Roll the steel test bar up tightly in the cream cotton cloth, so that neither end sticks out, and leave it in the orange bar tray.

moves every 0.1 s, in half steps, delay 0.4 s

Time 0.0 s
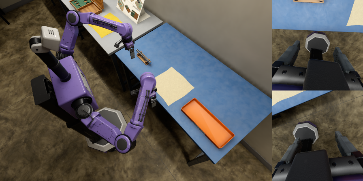C560 R501724357500600500547500412094e470704288 L469721453501600500547500411094e388653475

hold
B500500497
B500500488
B500500476
B500500464
R500500496 B500500453
R499500496 L501500496 B500500443
R499500496 L501500496 B500500434
B500500428
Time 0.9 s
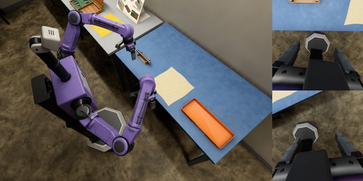C560 R500724351500600500543500410094e467704284 L472721449501600500543500410094e391653474

B500500423
B500500420
B500500418
B500500419
R498498500 B500500421
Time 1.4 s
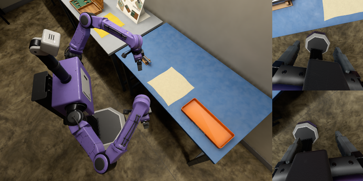C560 R491724321500600500521500402094e445704265 L486721423501600500521500402094e412654466

B500500425
B500500432
B500500440
R500500502 B500500449
R501500504 B500500459
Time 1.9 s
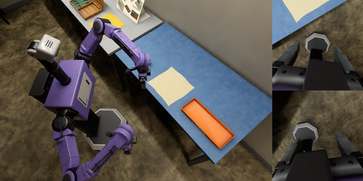C560 R470724287500600500492500400094e410704247 L495721386500600500492500400094e436654449

B500500471
L501500504 B500500483
R503500503 B502500494
B508500500
L501500504 B519500501
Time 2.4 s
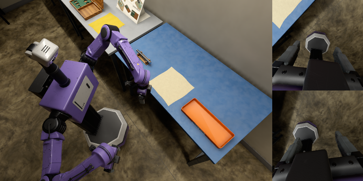C560 R451724269500600500473500404094e382704240 L494721361501600500473500404094e449653433

L504502500 B531500501
B542500500
B551500500
B559500500
B564500500
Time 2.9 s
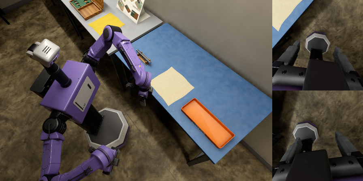C560 R454723266500600500472500404094e382704239 L498720358501600500471500404094e454653429

B567500500
B569500500
B569500500
B566500499
B560500499
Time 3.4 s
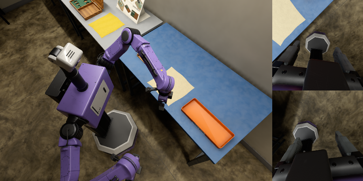C560 R482724258500600500472500404094e408704231 L526721350501600500472500404094e480653422

B553500500
B545500500
B535500500
B524500500
B512500500
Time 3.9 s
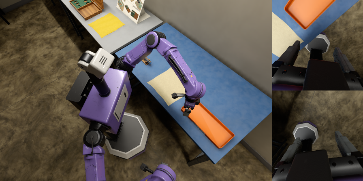C560 R515724248500600500471500404094e441704221 L559721340500600500471500404094e513653412

B503500503
R493496503 B499500511
B499500523
R503500503 B500500535
L506502504 B500500545
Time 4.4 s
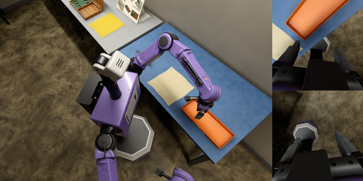C560 R528724244499600500472500404094e456704217 L573722336500600500471500404094e529653407

R506500504 B500500554
B500500562
L497498503 B500500569
B500500574
R502500502 B500500579
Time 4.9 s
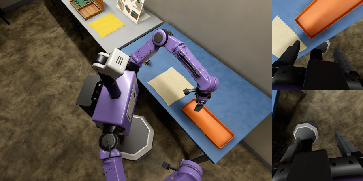C560 R539724254500600500482500402094e469704219 L573721350500600500482500402094e523653415

B500500582
L500500502 B500500583
B500500583
B500500581
B500500578
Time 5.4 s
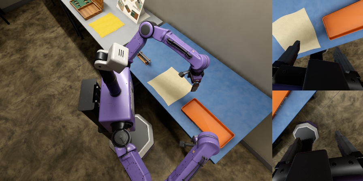C560 R562724283500600500509500400094e502704229 L569721384501600500508500400094e505653433

B500500573
B500500567
B500500559
R499500497 B500500551
L499500497 B500500541
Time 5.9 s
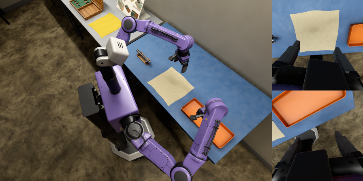C560 R577724320500600500537500407094e535704252 L554721419501600500537500407094e479653448

B500500531
R499500497 L502500496 B500500520
R500500496
L502498497
hold
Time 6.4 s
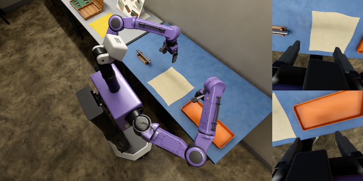C560 R580724346500600500554500416094e554704273 L539721439501600500554500416094e459653453

hold
L500500500
hold
hold
hold
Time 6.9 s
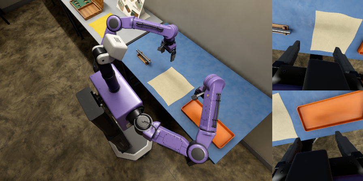C560 R580724348500600500556500417094e556704276 L538721441500600500556500417094e455653453

E500501
E501516
E504543
E506569
E507581
E506569
hold
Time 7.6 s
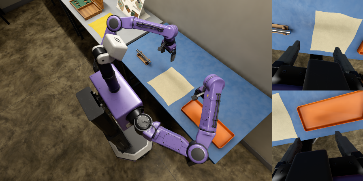C560 R580724348500600500556500417094e556704276 L538721441500600500556500417094e455653453

hold
hold
hold
hold
hold
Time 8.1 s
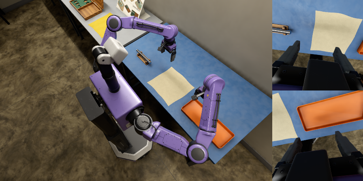C560 R580724348500600500556500417094e556704276 L538721441500600500556500417094e455653453

hold
R487510506500486500494 L481506516500514500496
R472520511500470500489 L464514532500528500493
R462528517500458500500 L449518546500540500500
R456528518500456500494 L445520553500544500496
R456528518500454500500 L445520553500544500500e446526554
R459530517500454500494 L446520551500544500496
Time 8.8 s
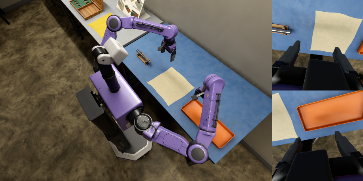C560 R580724348500600500557500418088e556704276 L537721441500600500555500416090e455653454

R459530517500454500500 L445520548500542500500
R459532517500454500495 L444522550499542502497
R459530517500456500500 L444522550501542503500
R459530517500456500494 L444522550501544503496
R459530517499456502500 L447520550500544500500e445540537
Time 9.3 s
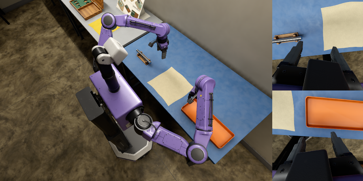C560 R572730352500600500580500440071e556706276 L526725451501600500527500404079e444658464

R459530517499454502494 L447520549500544500496e441544536
R458530519500454500500 L447520549500542500500e443546533
R456530518502454501495 L444522550502542501497
R457530516502456501500 L444520550500544500500
R459530517500456500494 L447520550500544500496
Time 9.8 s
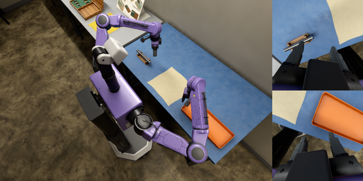C560 R563737356500600500595500469060e556709277 L515730462500600500495500400072e432664473

R459530517500454500500 L449522546499544502500
R459530517500454500494 L452526544501542503496
R459530517500454500500 L457532540502542501500
R459530517500456500495 L462534536502544501497
R459530517500456500500 L468538530500544500500
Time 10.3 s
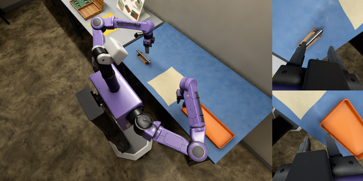C560 R554743359500600500600500502043e557711279 L503734473501600500464500407061e419674479

R459530517502454501494 L474542524500544500496
R459530517500454500500e507520523 L482548515500542500500
R462528517500456500500 L488550509500540500500
R472520511500470500500 L494538506500528500500
hold
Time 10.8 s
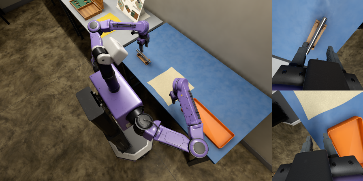C560 R546749363500600500594500534032e559713283 L495741481500600500437500423054e411683481

L500506500
hold
hold
hold
L500526507e502514504
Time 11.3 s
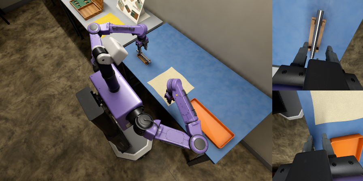C560 R539754366500600500582500558026e560716287 L492749484500600500420500441050e408688482

L499554513e506524506
L499574518
L500578516
L500576512
L500570504500502500496
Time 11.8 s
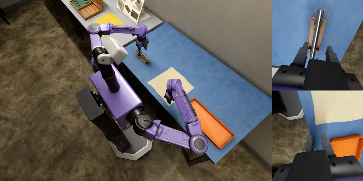C560 R539754366500600500582500558026e560716287 L492751484500600500419500441050e408688482

L499556502
L500538500501500498492
L500522500
hold
L498504499
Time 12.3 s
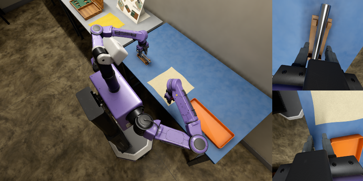C560 R539754366500600500582500558026e560716287 L492767486500600499419499441046e410692484

hold
hold
L500500500500500500462
hold
hold
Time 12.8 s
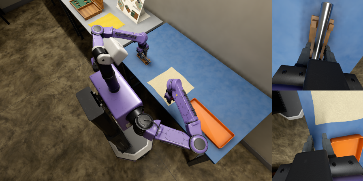C560 R539754366500600500582500558026e560716287 L492771486500600500419500441038e411694484

hold
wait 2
L499468497
L501438494
L512422477
L523428451
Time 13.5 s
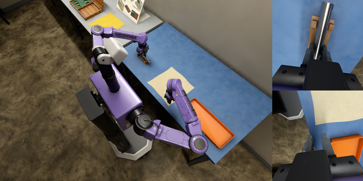C560 R539754366500600500582500558026e560716287 L492771487501600500419500441022e411694484

L539456421502502501500e542470500
L551478397
L555496382
L557502375
L558502374e596464488
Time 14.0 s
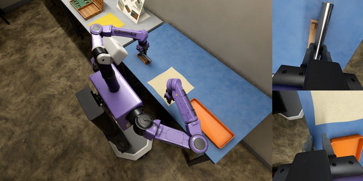C560 R539754366500600500582500558026e560716287 L494761482500600500419500441022e411690483

L558502374e602468482
L558502374e606472475
L558502374e610474466
L558502374
L558502374
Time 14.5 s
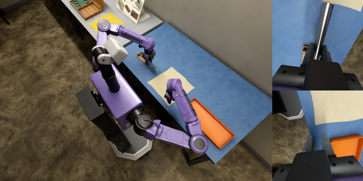C560 R539754366500600500582500558026e560716287 L505760458499600501419500441022e427682482

L558504374e607484443
L558506376e606494438
L556512384
L552522396
L548534410
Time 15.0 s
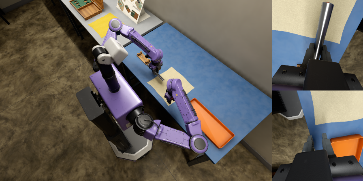C560 R539755366500600500582500558026e560716287 L517762431499600501419500441022e450677475

L543542425498502499500
L529532452e546528467
Le523520486
L506502494
hold
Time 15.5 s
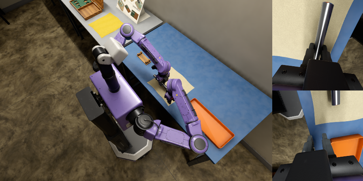C560 R539755366500600500582500558026e560716287 L528767409499600500419500442022e470677461

L500496500
hold
L500506500
L499520502
L498530503
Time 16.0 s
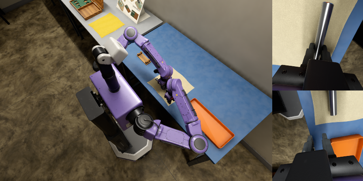C560 R539754366500600500582500558026e560716287 L531771404500600500418500442022e476680457

L499528502
L499518502
L500508500
L500504500501500498514
hold
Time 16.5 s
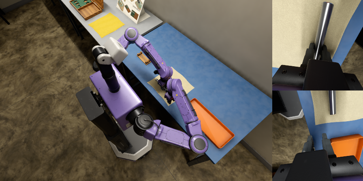C560 R539755366500600500582500558026e560716287 L531775405500600500418500442022e477682457

hold
hold
hold
hold
R498522508 L497470501
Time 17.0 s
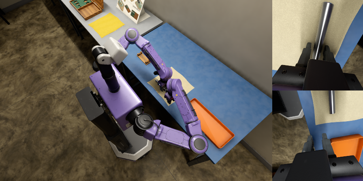C560 R539754366500600500582500558026e560716287 L531777405501600500418500442036e478683457

R495542520 L489444503500500500495
R483558539 L462442512e459464525
R472558558 L430462523499500502494e445470541
R460556574 L405490534e437480550
R456554581500500500500 L399508535e436484548
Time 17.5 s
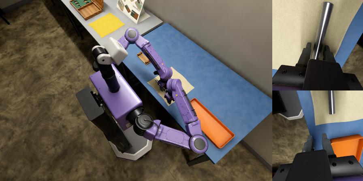C560 R539756367500600500582500558026e560716287 L531775405500600500418500442036e478683457

R464562563 L420534528e458500535
R477566538 L448550516e485518521
R491556515 L477550507
R497540505 L491538499
L498520499
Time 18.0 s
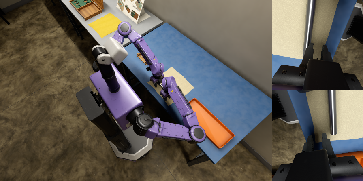C560 R533768380500600499582500558026e562724300 L516769410501600500418500442024e467676464

R499508502
L497506501
hold
hold
R503504502 L502504504
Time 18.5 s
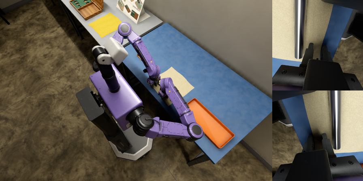C560 R531777383500600500582500558026e561729305 L511777411500600500418500442025e465679467

R507504504499500502495 L504504505499500502496
R509504505 L508504507
R509504505499500502492 L508504507500500500490
R510504506 L508504507
R509504505500500500495 L506504506500500500495
R509504505 L508504507
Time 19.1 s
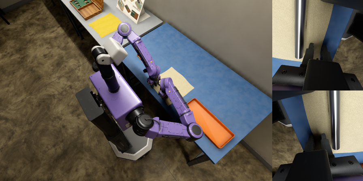C560 R531777384500600500582500558021e561729305 L512777412500600500418500442021e465679467

R507504504
hold
L503504502
hold
R503504499500500500495 L502504501501500503495
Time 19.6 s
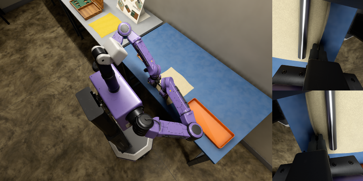C560 R533777385500600500582500558006e561729306 L513777413501600500418501442005e465679467

hold
hold
L502504501500500500500
hold
hold
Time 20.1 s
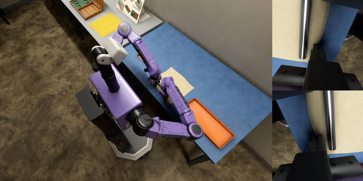C560 R533777385500600500582500558002e561729306 L513777413500600500418500442002e465679467

hold
R505488503 L505488503
R510472506 L508472507
R519460514 L519460514e485490505
R530460523 L530462523
R546472532 L548472533
R562484545 L562486545
R572496551 L572496551
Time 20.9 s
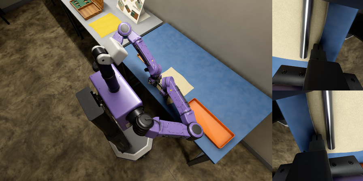C560 R534776385500600500582500558002e561728306 L514775413500600500418500442002e465678467

R576502553 L576502553e519528500
R564508546 L564508546
R548514533 L547516535
R527524521 L527524521
R514530508 L513530510
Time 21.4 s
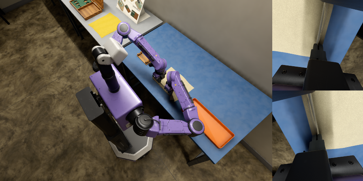C560 R543770392500600500582500558002e563724311 L524770420500600500418500442002e465679467

R505528503 L505528503
R502522501 L502522501
R503514502 L503514502
R505508503500500500510 L505506503500500500510
R507502504500500500505 L507502504500500500505
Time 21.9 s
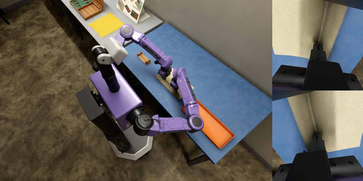C560 R553774399500600500582500558002e562724316 L534774427500600500418500442002e468684467

R506500506500500500505 L507500504500500500508
R506498506 L506498506
R506494506500500500505 L506496506500500500512
R507484504 L506486506
R505472503500498500503 L505474503500498500503
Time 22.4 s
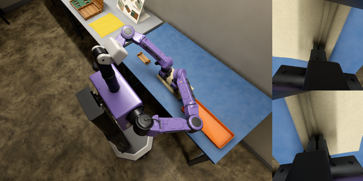C560 R554777400500600500582500558008e562726316 L534776428500600500418500442002e469686466

R500464500500484500500 L501462498500484500500
R491460492500468500511 L491458492500468500511e488470497
R466468475500456500500 L466468475500456500500e482462499
R443480459500450500512 L442480460500450500512e478458498
R431496451500448500500 L431496451500450500500e481458493
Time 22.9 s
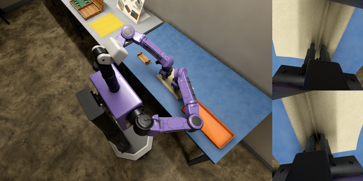C560 R555775401500600500582500558017e562724317 L536775429500600500419500442017e469685466

R435508453500452500500 L435508453500452500500e487464490
R454510468499466502500 L456510469500466500500e494478491
hold
hold
L497502501
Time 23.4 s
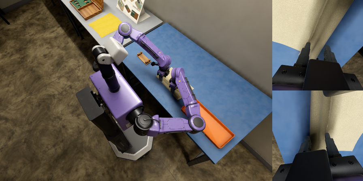C560 R548769396500600500561499579040e563720313 L528769423500600500439500421040e466677466

R500500500
L498500499
hold
R500502500500496500500 L500500500500496500500
R498508499500484500500 L500508500500482500500
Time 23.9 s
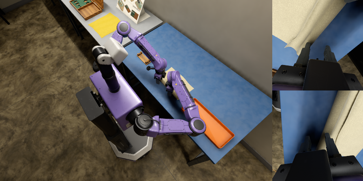C560 R542770392500600500549500587040e563721310 L523770420500600500451500413040e465674464

R500514500500470500500 L503514502500470500500
R514512508501472498500 L515512509500472500500
R531508521 L533506522
R553504539 L555504540e515524502
R573504553 L573504553e520532502
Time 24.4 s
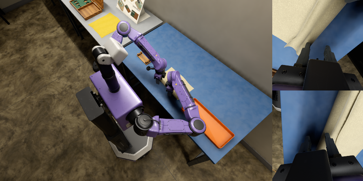C560 R542771392499600500547500588040e563721310 L523770420500600500453500412040e465674464

R585504561 L584504562e526540499
R585502561 L582504561e529540494
R572500551500500500497 L570502550e525534494
R553498539 L553504539
R531496521 L532506524
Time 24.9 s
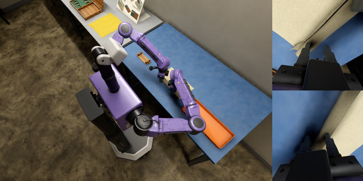C560 R549772397500600500535500593040e564719314 L530772425500600500465500406040e468676463

R509490505
R468490476
R433492452 L501504498
R430504450 L498498496
R452512464500500500503 L491490492
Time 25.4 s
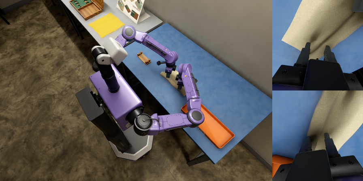C560 R563772406499600499535501594038e563717323 L544771435500600499465499406040e472682462

R477514484 L461490472
L433494452e474466508
L430504453e476474509
R500504500 L452512467
R517502510 L493514496
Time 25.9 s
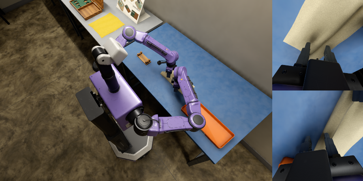C560 R553771399500600500535499594038e564718316 L544771434500600500465500406040e472682462

R535502523 L525508517
R558502540e496500537 L553506539
R576504553 L572506551
R585504561 L586504559e536546487
R585504561 L586504559e538548483
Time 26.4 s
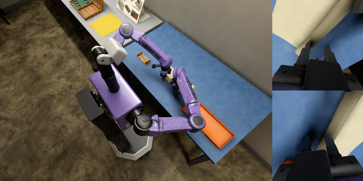C560 R553772399500600500535500594040e564719316 L534771427501600500465500406040e469678463

R572504551 L574500552e534542483
R556500539501500498497 L555504540e526532483
R535500523 L532506524
hold
hold
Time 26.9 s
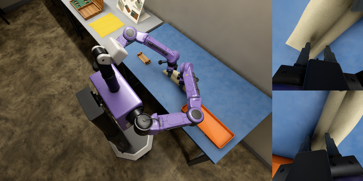C560 R567772409499600500535501594041e563718325 L548771437500600500465500406040e474684461

hold
L502504501
hold
R502504501500500500503
hold
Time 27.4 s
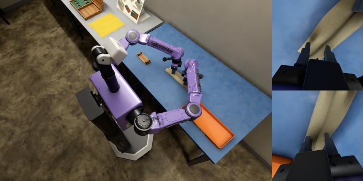C560 R574772414500600500535500594038e561716331 L555771442500600500465500406040e478688459

hold
hold
R501498498
R492490493
R466490475
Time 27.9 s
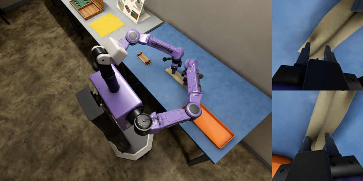C560 R574772414500600500535500594041e561716331 L555771442500600500465500406040e478688459

R438492455
R436504454 L499496497
R455514466 L494490494
R479514485 L478490482
R491510495 L458494472
L446498462
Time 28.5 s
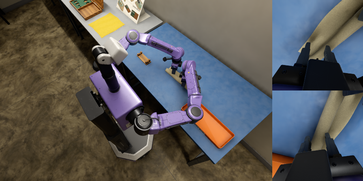C560 R568770410500600500535500594041e562716327 L555771443500600500465500406040e478688459

L442500460e474474517
L452508467
R503504502 L470514480
R518504513 L500514500
R537502527 L529508522
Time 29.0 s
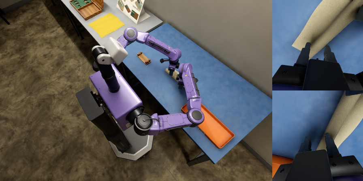C560 R564772407501600500535499594041e563718323 L548770438501600500464500407040e475684460

R562504545 L560504543
R582504557 L581504559e542550477
R595504567 L595504567e549560466
R595504567 L595504567e552566457
R580500558 L581502556e544558454
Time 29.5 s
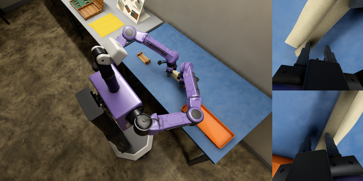C560 R567771409500600500535500594041e563717324 L546771436501600500465500406040e473683462

R560500543 L561504542
R538504526 L537506525
L519504511
hold
hold
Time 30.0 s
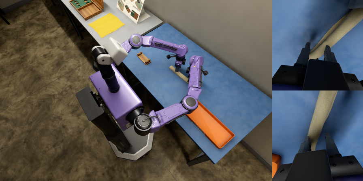C560 R585771422499600499535501594041e558714341 L564771449500600499465499406040e482694455

hold
R502490501500516500503 L502488501500500500504
R498478503500532500506 L495472504500500500508
R480474509500544500500 L472458518
R459478517500546500504 L444452531500500500504
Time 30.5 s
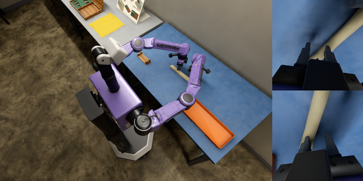C560 R588771424500600500535500594041e555713347 L567771451500600500465500406040e485698451

R438486525500546500500 L418452546
R429492532500548500503 L404454554500500500504e410444579
R424496533500548500500 L398456557
R429498532500546500500 L398454557499500502504
R450498521500532500500 L398454557
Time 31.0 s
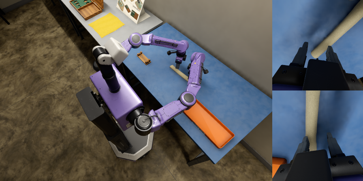C560 R584768426500600500557500582051e555712347 L562765454500600500465500406052e482692455

R473498509 L402456553
L431470537e429484532
R497500501 L463484519
hold
hold
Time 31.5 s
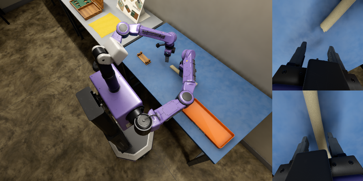C560 R571767432500600500579500561054e553714350 L541755466501600500465500406060e462681470

hold
hold
R506510506500494500500
R511522509500490500500
R512538507
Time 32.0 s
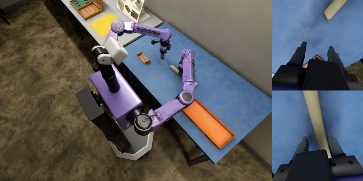C560 R570767432500600500580500560054e553714350 L535752470500600500465500406060e453679474

R509546505
R502542501
R500532500501498498492
R501520498
hold
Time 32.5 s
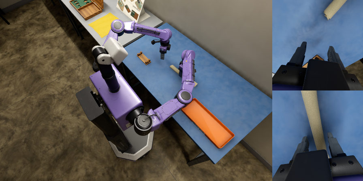C560 R572771433500600500577501564054e552715352 L535752470500600500465500406060e453679474

R500504500500500500500
hold
R500500500500500500460
R500500500500500500460
R500500500500500500490
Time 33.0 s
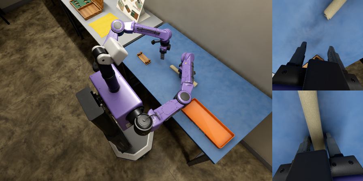C560 R572777433500600500576500564046e551718352 L535752470500600500465500406060e453679474

R500500500500500500490
R500500500500500500490
hold
hold
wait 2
R498464499500502500500
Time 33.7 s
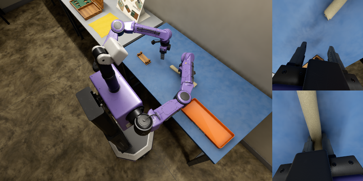C560 R572776433500600500577500564025e551718352 L535752470500600500465500406060e453679474

R500428496
R506404487
R510402468
R519424441500502500500
R530450415e545490415
R542474392
R548488379500502500500
R549492373500502500500
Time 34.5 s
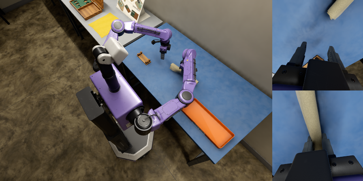C560 R573764432500600500577500564025e554712350 L535753470500600500465500406060e453679474

R548494370
R548494370500502500500
R548494370
R548496370499504502500
R548496370
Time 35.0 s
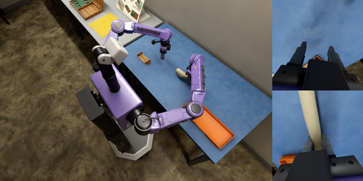C560 R581759410500600500578500563025e563711328 L535752470500600500465500406060e453679474

R548494370 L498500499
R547494372500502500500
R547494372
R546498374
R545506380498502499500
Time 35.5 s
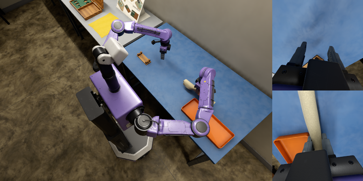C560 R592758383500600500579500561025e564711304 L535752470500600500465500406060e453679474

R542516388
R536532402498502499500
R531542418500502500500
R519534446
R509518473
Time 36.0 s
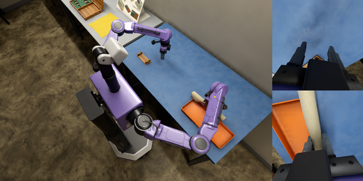C560 R602759356500600500580500560025e560709283 L535753470500600500465500406060e453679474

hold
hold
hold
hold
hold
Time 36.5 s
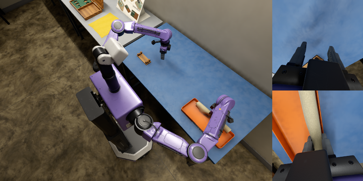C560 R607766341500600500580500560025e555710275 L535753470500600500465500406060e453679474

hold
R497492501
hold
hold
hold
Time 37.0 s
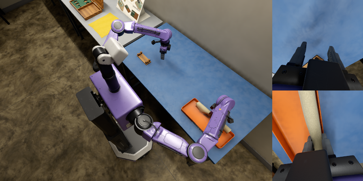C560 R608766341500600500580500559025e555710275 L535753470500600500465500406060e453679474

hold
R486506492
R472516481
R458524470
R451526465
R451526465
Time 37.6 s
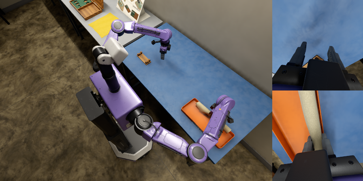C560 R607766341500600500580500559025e555710275 L535753470500600500465500406060e453679474

R454526468
R462522474
R472518481
R481512489
R489510491499500502515
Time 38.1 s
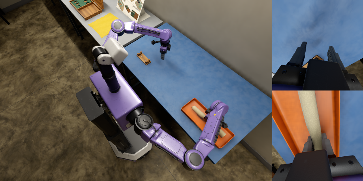C560 R599772334501600500580499559025e550710267 L535752470500600500465500406060e453679474

hold
hold
hold
hold
hold
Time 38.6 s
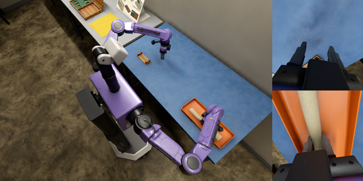C560 R594775331500600500580500559038e547709263 L535752470500600500465500406060e453679474

hold
hold
hold
R500462500
R498422499500500500509
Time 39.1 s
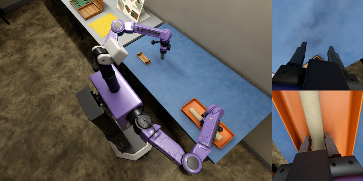C560 R594776331500600500580500559040e547710263 L535753470500600500465500406060e453679474

R493388496
R485378491500500500521
R472374481
R466380475
R473414479
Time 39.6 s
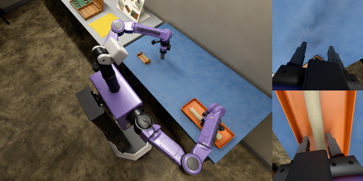C560 R594768331500600500580500560049e546709262 L535753470500600500465500406060e453679474

R483454490
hold
hold
hold
hold
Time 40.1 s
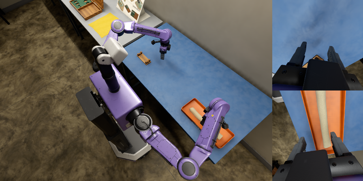C560 R589745327500600500580500560070e543704259 L534752470500600500465500406060e453679474

hold
hold
hold
hold
hold
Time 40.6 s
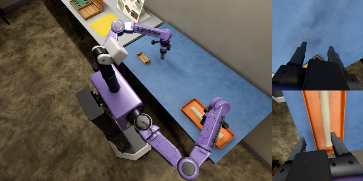C560 R589744327500600500580500560070e543704258 L535752470500600500465500406060e453679474

hold
hold
hold
hold
hold
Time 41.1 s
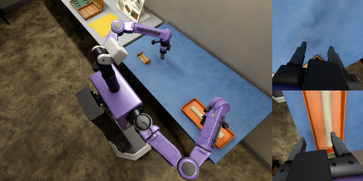C560 R589745327500600500580500560070e543704258 L535752470500600500465500406060e453679474

hold
hold
hold
hold
hold
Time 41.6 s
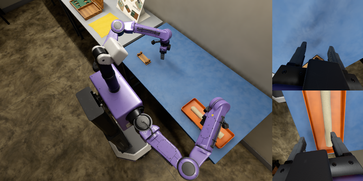C560 R589745327500600500580500560070e543704258 L535752470500600500465500406060e453679474

done
